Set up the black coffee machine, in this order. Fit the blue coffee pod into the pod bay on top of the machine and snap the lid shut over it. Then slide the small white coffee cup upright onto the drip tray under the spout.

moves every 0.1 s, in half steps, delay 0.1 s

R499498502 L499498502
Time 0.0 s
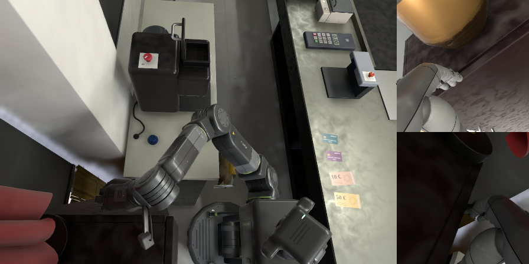C567 R462677265500600500400500500096t515488623i521606624m504606625r487607622l472604602e521666326 L513662182500600500600500500096t515512623i521394624m504394625r487393622l472396602e576657130

Rm500498500
Ri498500500m500481499r500489501l500498501
Ri496500500m500456485r500458494l502476507
Ri495500500m502444462r502436467l506446496
Ri496500500m502457456r503447447l507438468
Rm502480467r502475452l504460454
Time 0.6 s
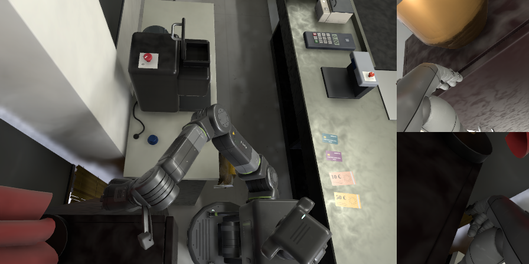C567 R462677265500600500400500500077t515488623i517605624m505554601r488552605l476565606e521666326 L513662182500600500600500500096t515512623i521394624m504394625r487393622l472396602e576657130

Rl502486464
Rm500498493
Ri500497501m500500495r500500497l501501493
R516502512498504504500t500506501i500489501
R541504531497512510500t500511501i500484501r500500499
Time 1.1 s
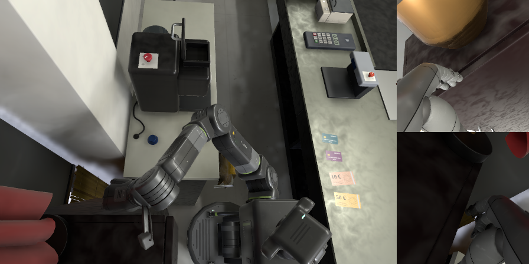C567 R462677265500600500400500500071t515488623i515604624m506543575r490540566l479539561e521666326 L513662182500600500600500500096t515512623i521394624m504394625r487393622l472396602e576657130

R567504550494520517500t500512501i500486500
R585506564492526521500t500513500i500495500 L503498504
R592508572491530522500t500505501i500494501
R590510575491530522500t500515500i500485500m500500498r500501498l500500498
R582514573490530520500t500502500i500498500m501500500r500500501l500499500
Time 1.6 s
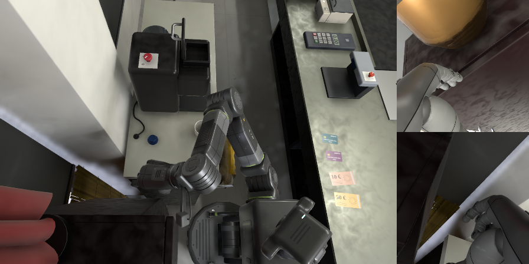C567 R482679282480598495405482523044t515505625i515584626m506543574r490540565l479539559e536669347 L513662183500600500600500500096t515512623i521394624m504394625r487393622l472396602e576657130

R573520574489532519500t500510500i500494500m500500499r500500499l500500499e566528561
R561526576488534516500t500496500i500509500m500500501r500500501l500500501e563534558
R549530577488534516500
R533538578485532513500m500500501
R517544579483532512500
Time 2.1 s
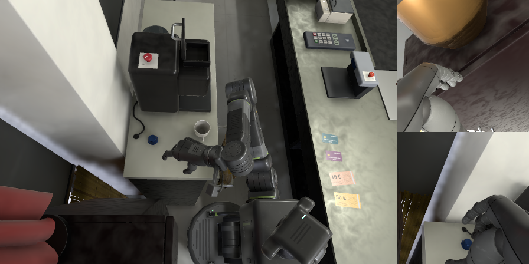C567 R496685299464593493418472549043t515507625i515587626m506543574r490540566l478539559e549677360 L513662183500600500600500500096t515512623i521394624m504394625r487393622l472396602e576657130

R497554579480532508500
R479560579479532506500
R460566576477530502500
R444568568476526499500
R433570561477522498500
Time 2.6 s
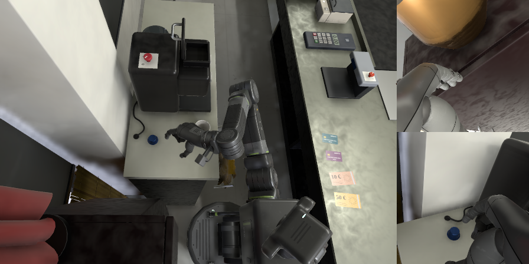C567 R490702321455588485438482576045t515506625i515588626m506543574r490540566l478539559e558699372 L513662183500600500600500500096t515512623i521394624m504394625r487393622l472396602e576657130

R426568555479520498500
R427560549479518497500
R431552540481514497500
R444540528486510497500
R459528520490508497500
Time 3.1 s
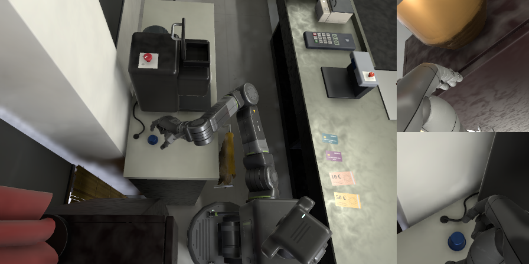C567 R474717333455586476449498586045t515506625i515588626m506543574r490540566l478539559e558707374 L513662183500600500600500500096t515512623i521394624m504394625r487393622l472396602e576657130

R475516510
R489506504497502501500
R496500498
hold
hold
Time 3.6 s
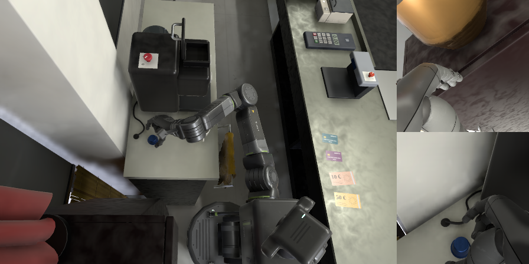C567 R471719334455586474451500587045t515506625i515588626m506543574r490540566l478539559e558708374 L513662183500600500600500500096t515512623i521394624m504394625r487393622l472396602e576657130

hold
hold
R496498498
R495498496e501490498
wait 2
R498498499
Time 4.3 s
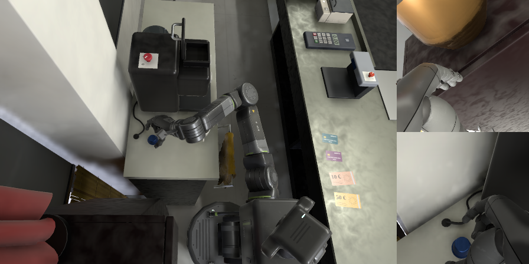C567 R470719334455586474451500587045t515506625i515588626m506543574r490540566l478539559e558707374 L513662183500600500600500500096t515512623i521394624m504394625r487393622l472396602e576657130

hold
R497504501t500501500i500497500
R494522508t500503500i500495500
R492544516
R493558519t500503500i500495500
R493558514t500503500i500495500
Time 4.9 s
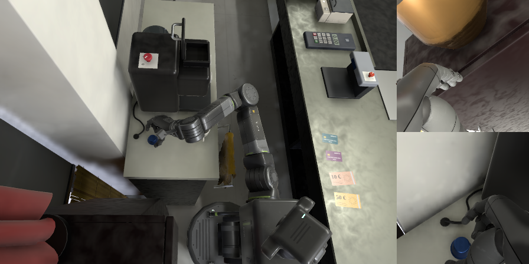C567 R470725336455586474451500587040t515508625i515583626m506543574r490540566l478539559e561711375 L513662183500600500600500500096t515512623i521394624m504394625r487393622l472396602e576657130

R495548506i500495500
R497536501t500502500i500495500
R498518499t500503500i500495500
Ri500495500
Rt500504500i500495500
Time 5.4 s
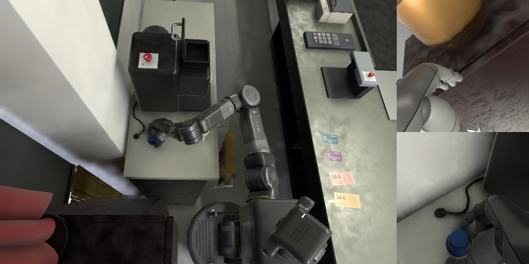C567 R469734338455586474451500587034t515511625i515576626m506543574r490540566l478539559e563714375 L513662183500600500600500500096t515512623i521394624m504394625r487393622l472396602e576657130

Rt500504500i500495500
Rt500504500i500495500
Rt500505500i500495500
Rt500505500i500495500
Rt500506500i500495500
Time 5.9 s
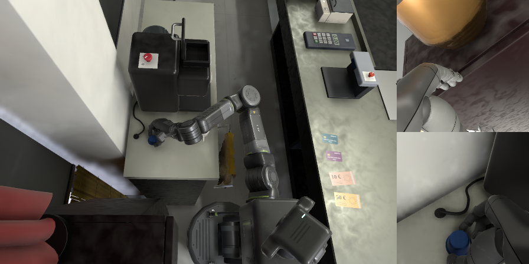C567 R469734338455586474451500587024t515517625i516569626m506543574r490540566l478539559e563714375 L513662183500600500600500500096t515512623i521394624m504394625r487393622l472396602e576657130

Rt500502499i500498499
Rt500505499i500495499m500500499r500500499l501500499
Rm500500497r500500497l501500497
Rt500506499i500494499
Rt500507499m500500497r500500497
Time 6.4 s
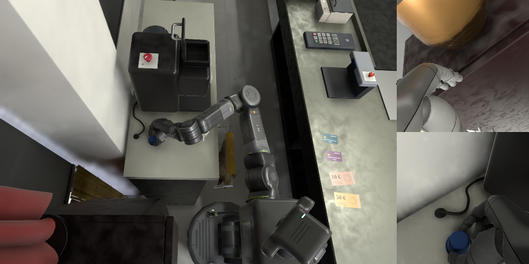C567 R469734338455586474451500587021t515519624i515567626m506544572r490540563l479539557e563714375 L513662183500600500600500500096t515512623i521394624m504394625r487393622l472396602e576657130

R499496497i500493498m500500497r500500497l500501498
R498490499m500500497
R498486499i501493498m500500497r500501498l500501498
R496488498t500508499m500500497r500501498
Rl500500498
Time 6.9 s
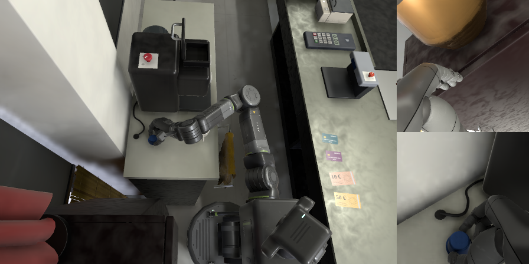C567 R469733338455586474451500587021t515519624i515566625m506544568r490541560l478540555e563713375 L513662183500600500600500500096t515512623i521394624m504394625r487393622l472396602e576657130

Rr500501498
Rt501508499m500501499
Ri501492499
R502482501l501501500
R507456504502500501500i501492498m500500499
R513426504504498502500t501508499r500501499l500501499
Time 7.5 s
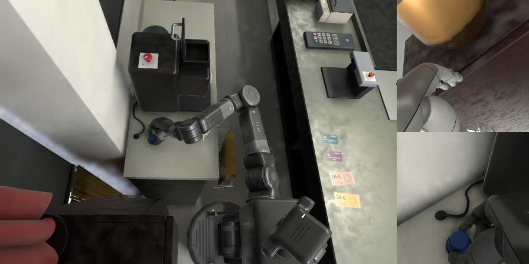C567 R469731338455586474451500587021t515520624i515567626m506545566r490542558l478540553e562713375 L513662183500600500600500500096t515512623i521394624m504394625r487393622l472396602e576657130

R519404507504498500500t501509499
R526392510506498501500i501492498m500500499
R531390513509498504500
R540394518512500508500i501491498r500500499e508474497
R548396521517502511500t500510498e510476498
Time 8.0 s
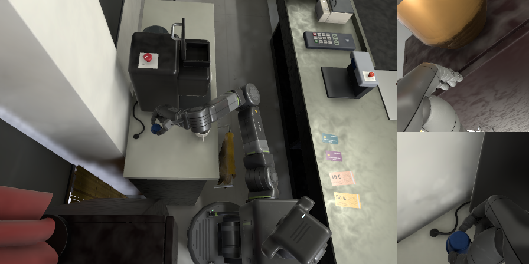C567 R476705341453586478450494586021t515520625i515566625m506544564r490543558l478541552e562707374 L513662183500600500600500500096t515512623i521394624m504394625r487393622l472396602e576657130

R553398524519502511500m500501499l500500499
R556404523521502512500
R557404524522502513500
R557402525522502513500
R557404525522502513500
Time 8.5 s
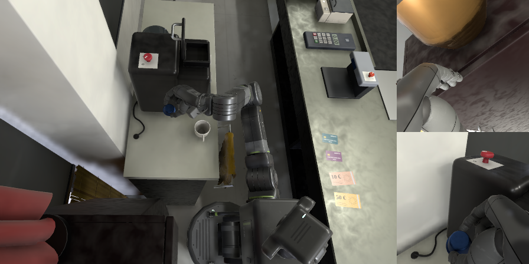C567 R489682348444583493453476585021t515520624i515567625m506545563r490543557l478541551e563703374 L513662183500600500600500500096t515512623i521394624m504394625r487393622l472396602e576657130

R557404525522502513500
R557406530521502512500
R554410535520500510500
R549422555513496504500
R542440578504494497500
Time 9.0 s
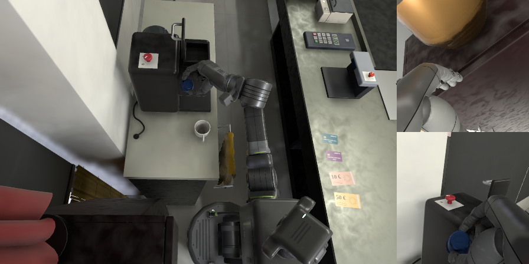C567 R504657357435576508457455578021t515520624i515567625m506545563r490543557l478541551e564697373 L513662183500600500600500500096t515512623i521394624m504394625r487393622l472396602e576657130

R525468599494488490500
R509494609486484482500
R498514604482484478500
R492520590481486480500
R490520566486488484500
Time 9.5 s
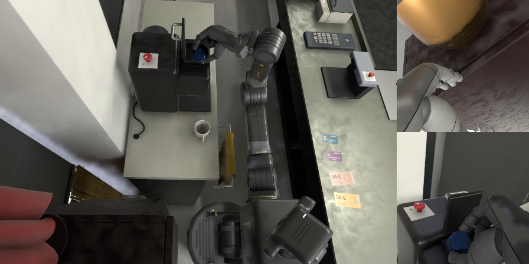C567 R511652384445583493442468575021t515520624i515567625m506545563r490543557l478541551e565695372 L513662183500600500600500500096t515512623i521394624m504394625r487393622l472396602e576657130

R491514545490492488500
R495506524495496493500
R496502509
hold
hold
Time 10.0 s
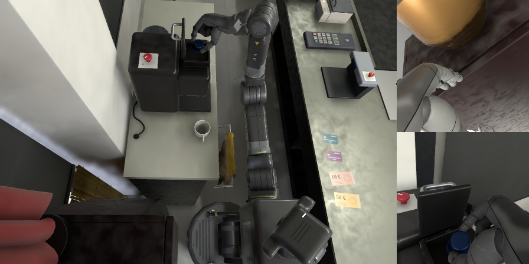C567 R510655392452586484436478574021t515520624i515567625m506545563r490543557l478541551e564694372 L513662183500600500600500500096t515512623i521394624m504394625r487393622l472396602e576657130

hold
R491516496
R486532493
R487536494500502500500
R491528496
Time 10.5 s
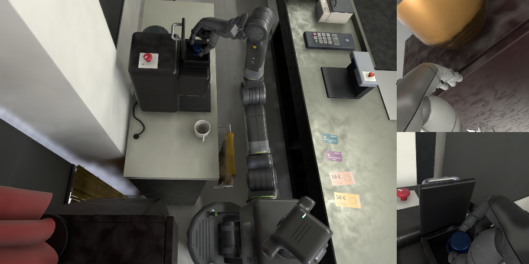C567 R509659392452586485437478574021t515520624i515567625m506545563r490543557l478541551e565697373 L513662183500600500600500500096t515512623i521394624m504394625r487393622l472396602e576657130

R493520496
R495516496
R495508496
hold
hold
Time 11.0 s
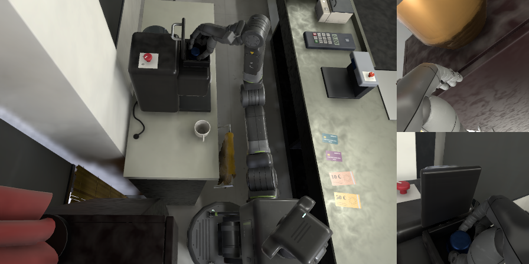C567 R508663392452586485437478575021t515521624i515567626m506545563r490543557l478541551e567702374 L513662183500600500600500500096t515512623i521394624m504394625r487393622l472396602e576657130

Rt501504500i501495499
R496498498t501500500i500500501
Rt500499500i500501500
R497494496t500499500i500501500
R499486497t499498500i500502499
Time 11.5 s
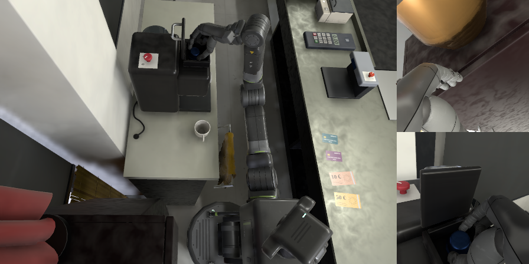C567 R508663392452586485437478575023t515519624i515569626m506545563r490543557l478541551e566702374 L513662183500600500600500500096t515512623i521394624m504394625r487393622l472396602e576657130

R501474498t500497500i500503500
R504462497
R505456498t500499500i500504500m500499505r500499502l500499501
R504468497t500502500m500500506r500498506l501498505
R499486497501500498500t500503500m500500506l501499504
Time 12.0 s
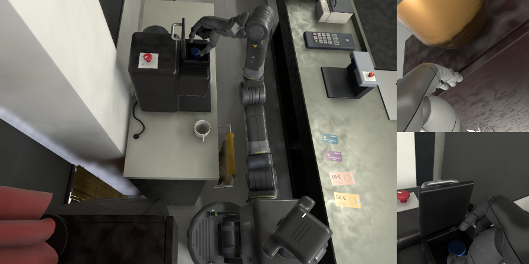C567 R509656392452586485437478575027t515517624i515573626m506545566r490542558l478541552e564696372 L513662183500600500600500500096t515512623i521394624m504394625r487393622l472396602e576657130

Rm500500505l501499503
Rm500499505r500500502l500500502
Rr500500502
R498490495503496504500t500495500i500505500l500500502
R503478488508492511500t500489500i500511500r500500502
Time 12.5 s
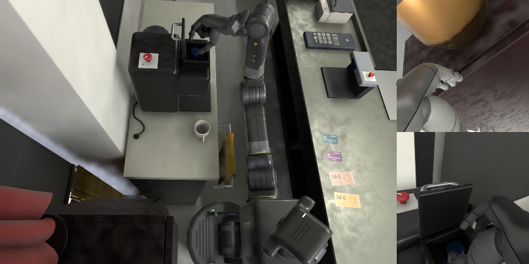C567 R509655392452587485437478574025t515519624i515574626m506544573r490541564l478540557e564694372 L513662183500600500600500500096t515512623i521394624m504394625r487393622l472396602e576657130

R508464484512486517500t500484500i500515500m500500501r500500502l500500502
R511454481514482522500t500484500i500516500
R511448478516480526500
R506446478518480527500l501500501
R485454481516480526500
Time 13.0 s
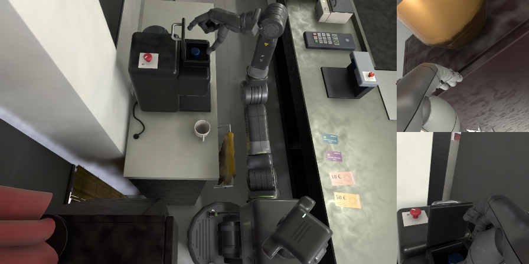C567 R512643388438577487433456559054t515500624i515594626m506544574r490541566l478539559e565694372 L513662183500600500600500500096t515512623i521394624m504394625r487393622l472396602e576657130

R453470486515482523500
R442496492511486519500
R453524495505492512500
R489536499502496505500
R528528498
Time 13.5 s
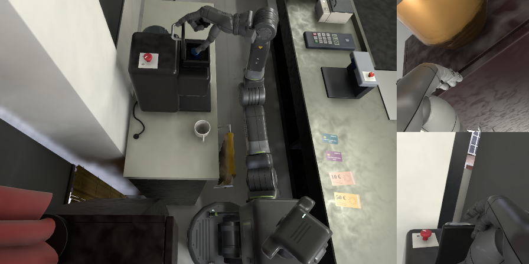C567 R502643386429569486434443548055t515499624i515595626m506544574r490541566l479539559e565698373 L513662183500600500600500500096t515512623i521394624m504394625r487393622l472396602e576657130

R555518498
R564518496i500498500
R560526496
R553532497i499497500
R547540499
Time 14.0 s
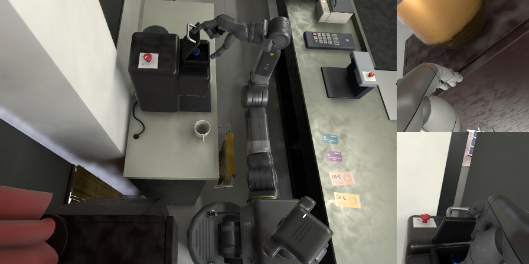C567 R518650386429569486435442548055t515499624i515595625m506544574r490541566l479539559e571708376 L513662183500600500600500500096t515512623i521394624m504394625r487393622l472396602e576657130

R541546498
R533550496i500499500
R522548495
R512540497e530542499 Le499500502
R504532497
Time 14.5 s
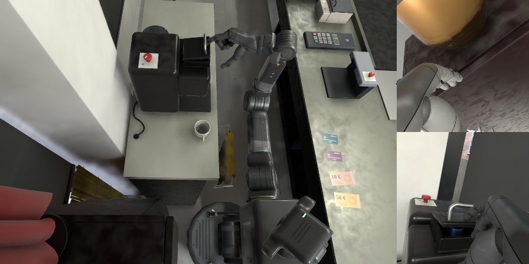C567 R526662387429569486434442548054t515499624i515594625m506544574r490541566l479539559e577721376 L513662183500600500600500500096t515512623i521394624m504394625r487393622l472396602e576657130

R500526496
R499524497
R496528500
R493530501i499491502
R492528503i498487502
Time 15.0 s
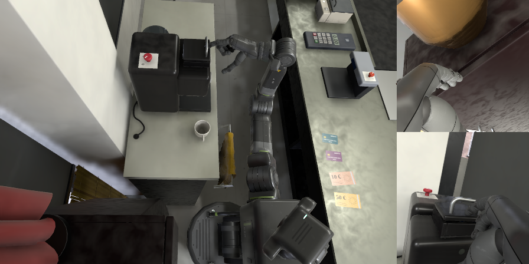C567 R528667386427567487436440547060t515499624i517605623m506544574r490541566l479539559e582727376 L513662182500600500600500500096t515512623i521394624m504394625r487393622l472396602e575657130

R489522504i497483503
Ri497479504
Ri496476504
Ri496474504
R488512505t500496500i496475505
R488490505t500492500i496478506
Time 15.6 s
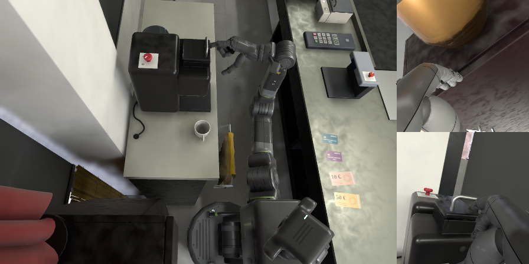C567 R528668386426566487437439547061t515500624i517606622m506544574r490541566l479539559e583728375 L513662182500600500600500500096t515512623i521394624m504394625r487393622l472396602e575657130

R494468504i496478506
R512464497493500492500
R538476490489500495500
R560500478486504497500i499496500
R564528469485506499500i500508499
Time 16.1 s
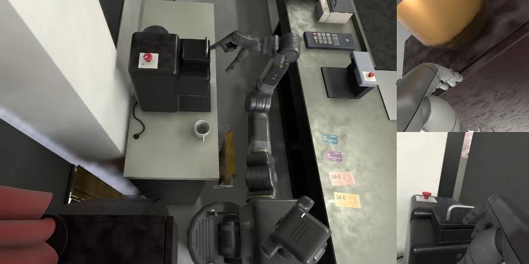C567 R532662385429568483434444550058t515492624i513585628m507544574r490541566l479539559e578720376 L512662183500600500600500500096t515512623i521394624m504394625r487393622l472396602e576657130

R550562466484506501500i501515497e558566491
R529588468484506501500i502515497e592596476
R518600469482506500500e614604458
R514604467482506500500
R507602463479506498500
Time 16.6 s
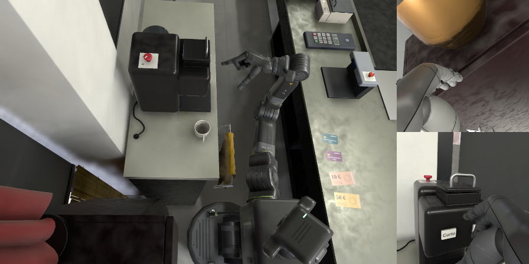C567 R543681377427565478438452562064t515492624i515597626m506544574r490541566l479539559e599742369 L513662183500600500600500500096t515512623i521394624m504394625r487393622l472396602e576657130

R495598460474504498500
R479594456470502494500e531576451
R468590456467500490500e522564455
R459578456465498490500e516546463
R454568457463496489500e514532471
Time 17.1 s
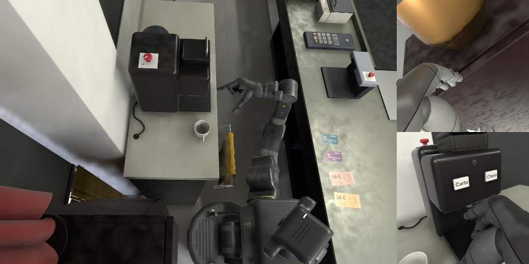C567 R541704368428561467439469573064t515492624i515597626m506544574r490541566l479539559e607759359 L513662183500600500600500500096t515512623i521394624m504394625r487393622l472396602e576657130

R450556460466496488500e509518482
R450546465470496488500
R460532474476496490500
R471522481483498494500
R485510490493498496500
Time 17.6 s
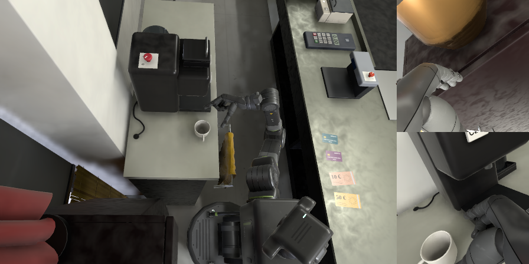C567 R530719357436555446435498576064t515492624i515597626m506544574r490541566l479539559e610763354 L513662183500600500600500500096t515512623i521394624m504394625r487393622l472396602e576657130

R494502495
R497498496500500500500
hold
hold
Ri501505499
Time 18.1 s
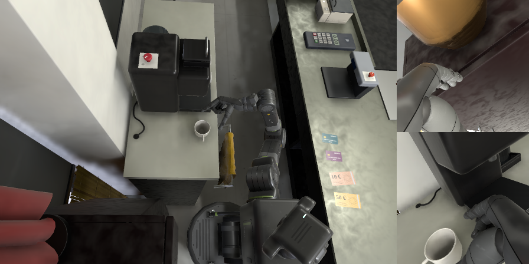C567 R529719356437555445435500576064t515492624i515597626m506544574r490541566l479539559e610764354 L513662183500600500600500500096t515512623i521394624m504394625r487393622l472396602e576657130

Rt500499500i503506499m499500512
Rt500498500i506507499m498513534
Rt500497499i507505499m499543548
Rt500497499i506503499m501558538
Rm502544517
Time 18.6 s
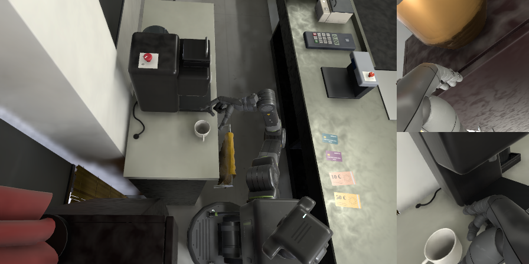C567 R529719356437555445435500576087t515489623i522604625m505579623r490541566l479539559e610764354 L513662183500600500600500500096t515512623i521394624m504394625r487393622l472396602e576657130

Rm501524502
Rm500511499
hold
Rm500504500
hold
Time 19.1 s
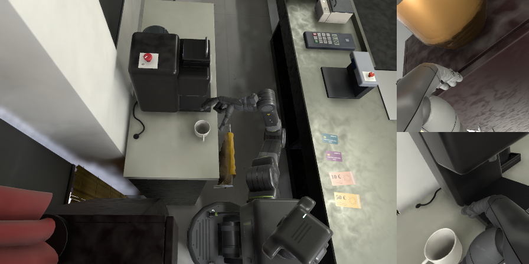C567 R529719356437555445435500576096t515488623i523602626m506606625r490541566l479539559e610764354 L513662183500600500600500500096t515512623i521394624m504394625r487393622l472396602e576657130

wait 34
R485514486502500496500t500505501i500502499m500498500
R470528474t500511501i500496500m500493500
R462536468504500497500t500515501i500491500m500488500
R464532469504500497500t500507500m500488500e498516490
R471526473t500505500m500495500
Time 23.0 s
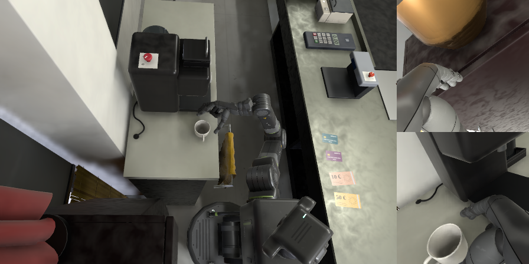C567 R523725352438557446434500576080t515500624i523594627m506597625r490541566l479539559e610766352 L513662183500600500600500500096t515512623i521394624m504394625r487393622l472396602e576657130

R477518480t500502500i501502498m500495500
R487510489i500503499m500499500
R495502496t500507500i500499500m500496500r500500499
Rt500501500i500497500m500498500r500499500
Rt500499500
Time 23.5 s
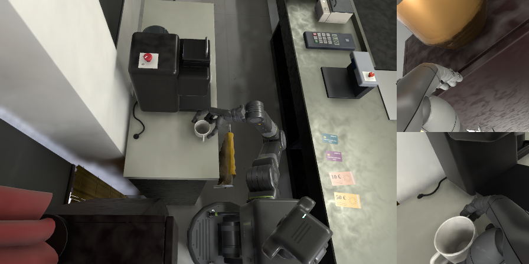C567 R520729348438557446435500576071t515506624i523593625m506591625r490540566l479539559e610767351 L513662183500600500600500500096t515512623i521394624m504394625r487393622l472396602e576657130

R496498498t500497500r500500501
hold
hold
R496498500
hold
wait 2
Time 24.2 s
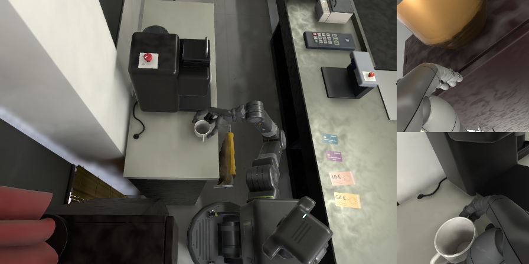C567 R520729349438557446435500576072t515504624i524590625m506590625r490540566l479539559e610766352 L513662183500600500600500500096t515512623i521394624m504394625r487393622l472396602e576657130

Rt500505500i500494500m500495500
hold
Rt500505500i500494500m500495500
Rt500505500i500495500m500495500
Rt500505500i500495500m500495500
Rt501500500i500495500m500495500
Rt500504500i500498500m500499500r500500499
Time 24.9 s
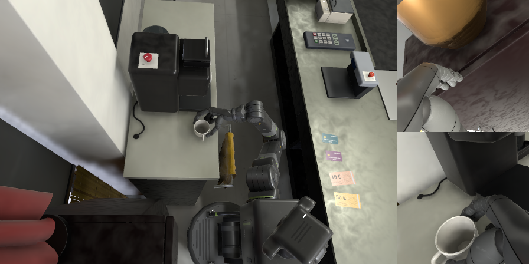C567 R520729349438557446435500576059t515509624i524582625m506583625r490540566l479539559e610766352 L513662183500600500600500500096t515512623i521394624m504394625r487393622l472396602e576657130

Rt501512500i500496500m500497500r500500497l500500498
Rt501520499i499494500m500495499
Rt501519498i499493499m500493498r500500497l500500497
Rt501519498i499490499m500491498r500500497
Rt501518498l501501498
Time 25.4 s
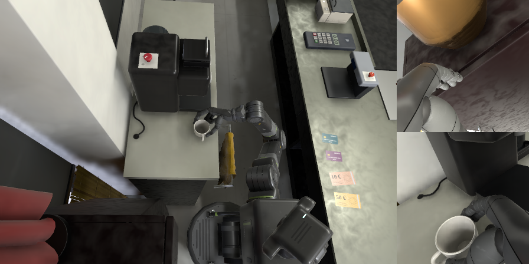C567 R520729349438557446435500576057t515511625i524582625m506583625r490540563l479540557e610766352 L513662183500600500600500500096t515512623i521394624m504394625r487393622l472396602e576657130

Rr500500497l501501498
Rr500500497l501501498
hold
Rr499500497l500500498
hold
Rr500501498l500500498
R499500497
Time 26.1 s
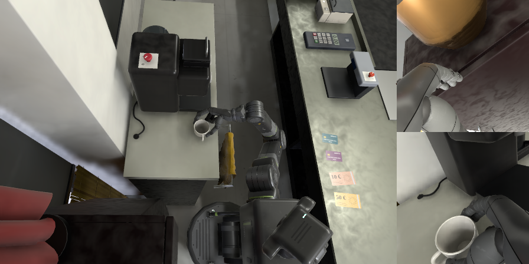C567 R520729349438557446435500576056t515511625i524582625m506583625r490540558l479541553e610766352 L513662183500600500600500500096t515512623i521394624m504394625r487393622l472396602e576657130

hold
Rr499501499l500501499
hold
hold
R501478507500502500500r500502499
R506458519500506500500
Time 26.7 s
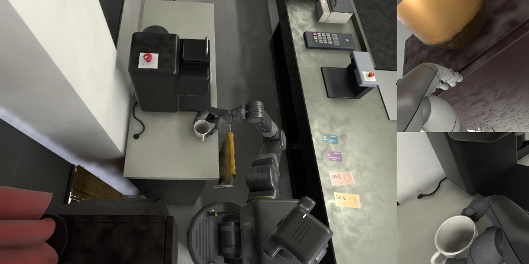C567 R520728349438557447435500576056t515511625i524582625m506583625r490542556l478542551e610766352 L513662183500600500600500500096t515512623i521394624m504394625r487393622l472396602e576657130

R516450541501512498500e488470530
R526456561501520498500e492476521
R528472580500526500500e504488506
R522490596500528500500e510496498
R496504598500528500500e504494502
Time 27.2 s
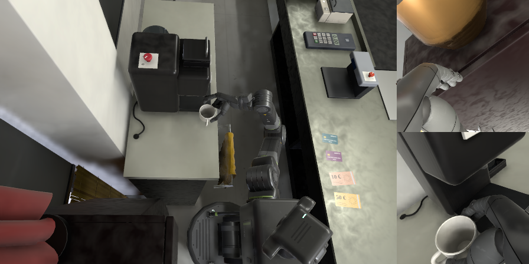C567 R526719367430558459449500586056t515511625i524582625m506583625r490543556l478542551e609760356 L513662183500600500600500500096t515512623i521394624m504394625r487393622l472396602e576657130

R470508592500526500500e495488511
R452508579500522500500e489484517
R451508565500516500500e485484517
R457506546502510501500
R466506533
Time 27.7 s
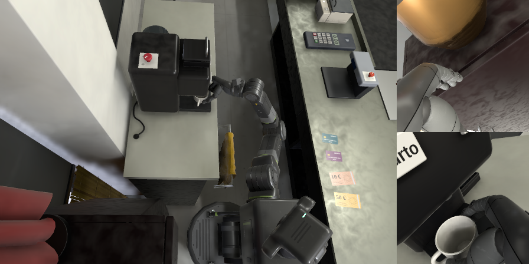C567 R516722387424558470464501593056t515511625i524582625m506583625r490543556l478542551e607757360 L513662183500600500600500500096t515512623i521394624m504394625r487393622l472396602e576657130

R475506523
R481502520
R486500511
R492500503
hold
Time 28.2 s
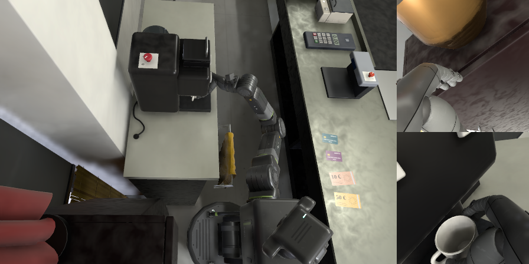C567 R513722392423557471464500593056t515511625i524582625m506583625r490543556l478542551e605755361 L513662183500600500600500500096t515512623i521394624m504394625r487393622l472396602e576657130

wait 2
R499500497t500509500i500495500m500496500
Rt499500500i500499500m500499500
R500500500t500499500i500501500m500501500
R500498500t500499500i500502500m500502500
R503498499t500499500i500503500m500503500
R503496499t500498500i500503500m500503500
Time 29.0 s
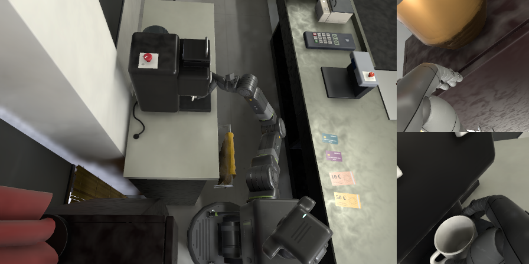C567 R513723392423557471465500594061t516509625i524584625m506584625r490543556l478542551e606755361 L513662183500600500600500500096t515512623i521394624m504394625r487393622l472396602e576657130

R504496500t499492500i500508500m500508500r500498504l500499501
R508496502t499487500i500512500m500513500r500499504l501498505
R518494504t500488500i499512500m500512500r500498507l500499504e500506496
R531490509l500499503e503508495
R558486517r500500503l500500502e512506490
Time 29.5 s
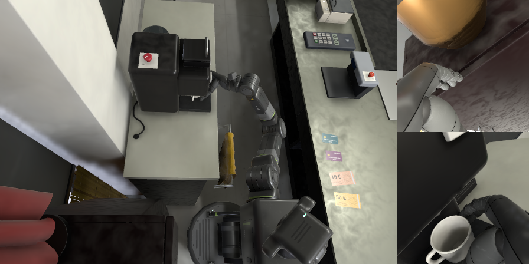C567 R516722393423558471465500594085t515497625i524596626m506597625r490542560l479540555e606756361 L513662183500600500600500500096t515512623i521394624m504394625r487393622l472396602e576657130

R582484522r500500502e518508486
R592482521r500500502l500500502e519508485
R587484514e517504488
R569486509r500500502l500500502e516500490
R545490504r500499501e512500493
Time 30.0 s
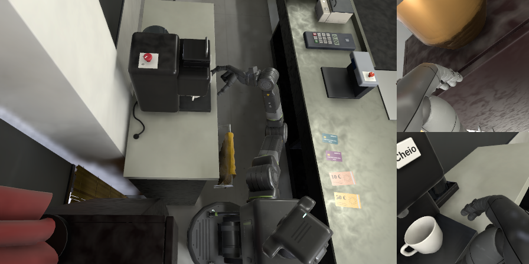C567 R538718398423557471465500594090t515494625i523599625m506599625r490541565l478540558e611758357 L513662183500600500600500500096t515512623i521394624m504394625r487393622l472396602e576657130

R522494500e506498496
R505498498e501500498
Rl501499501
hold
hold
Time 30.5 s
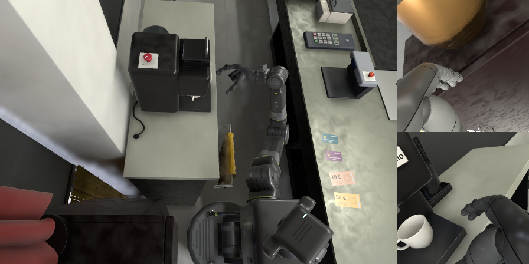C567 R542718399423557471465500594090t515494625i523599625m506599625r490540566l479539559e612758357 L513662183500600500600500500096t515512623i521394624m504394625r487393622l472396602e576657130

hold
hold
hold
hold
hold
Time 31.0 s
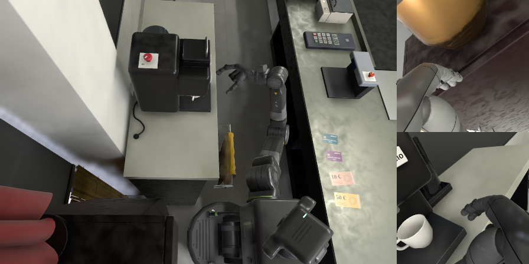C567 R542718399423557471465500594090t515494625i523599625m506599625r490540566l479539560e612758357 L513662183500600500600500500096t515512623i521394624m504394625r487393622l472396602e576657130

hold
hold
hold
hold
hold
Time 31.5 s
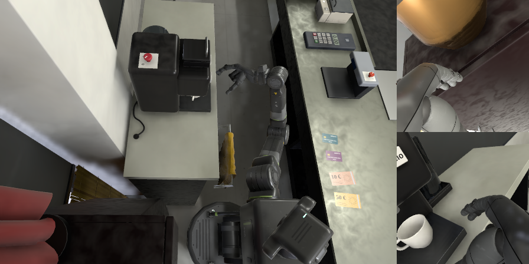C567 R542718399423557471465500594090t515494625i523599625m506599625r490540566l479539560e612758357 L513662183500600500600500500096t515512623i521394624m504394625r487393622l472396602e576657130

done
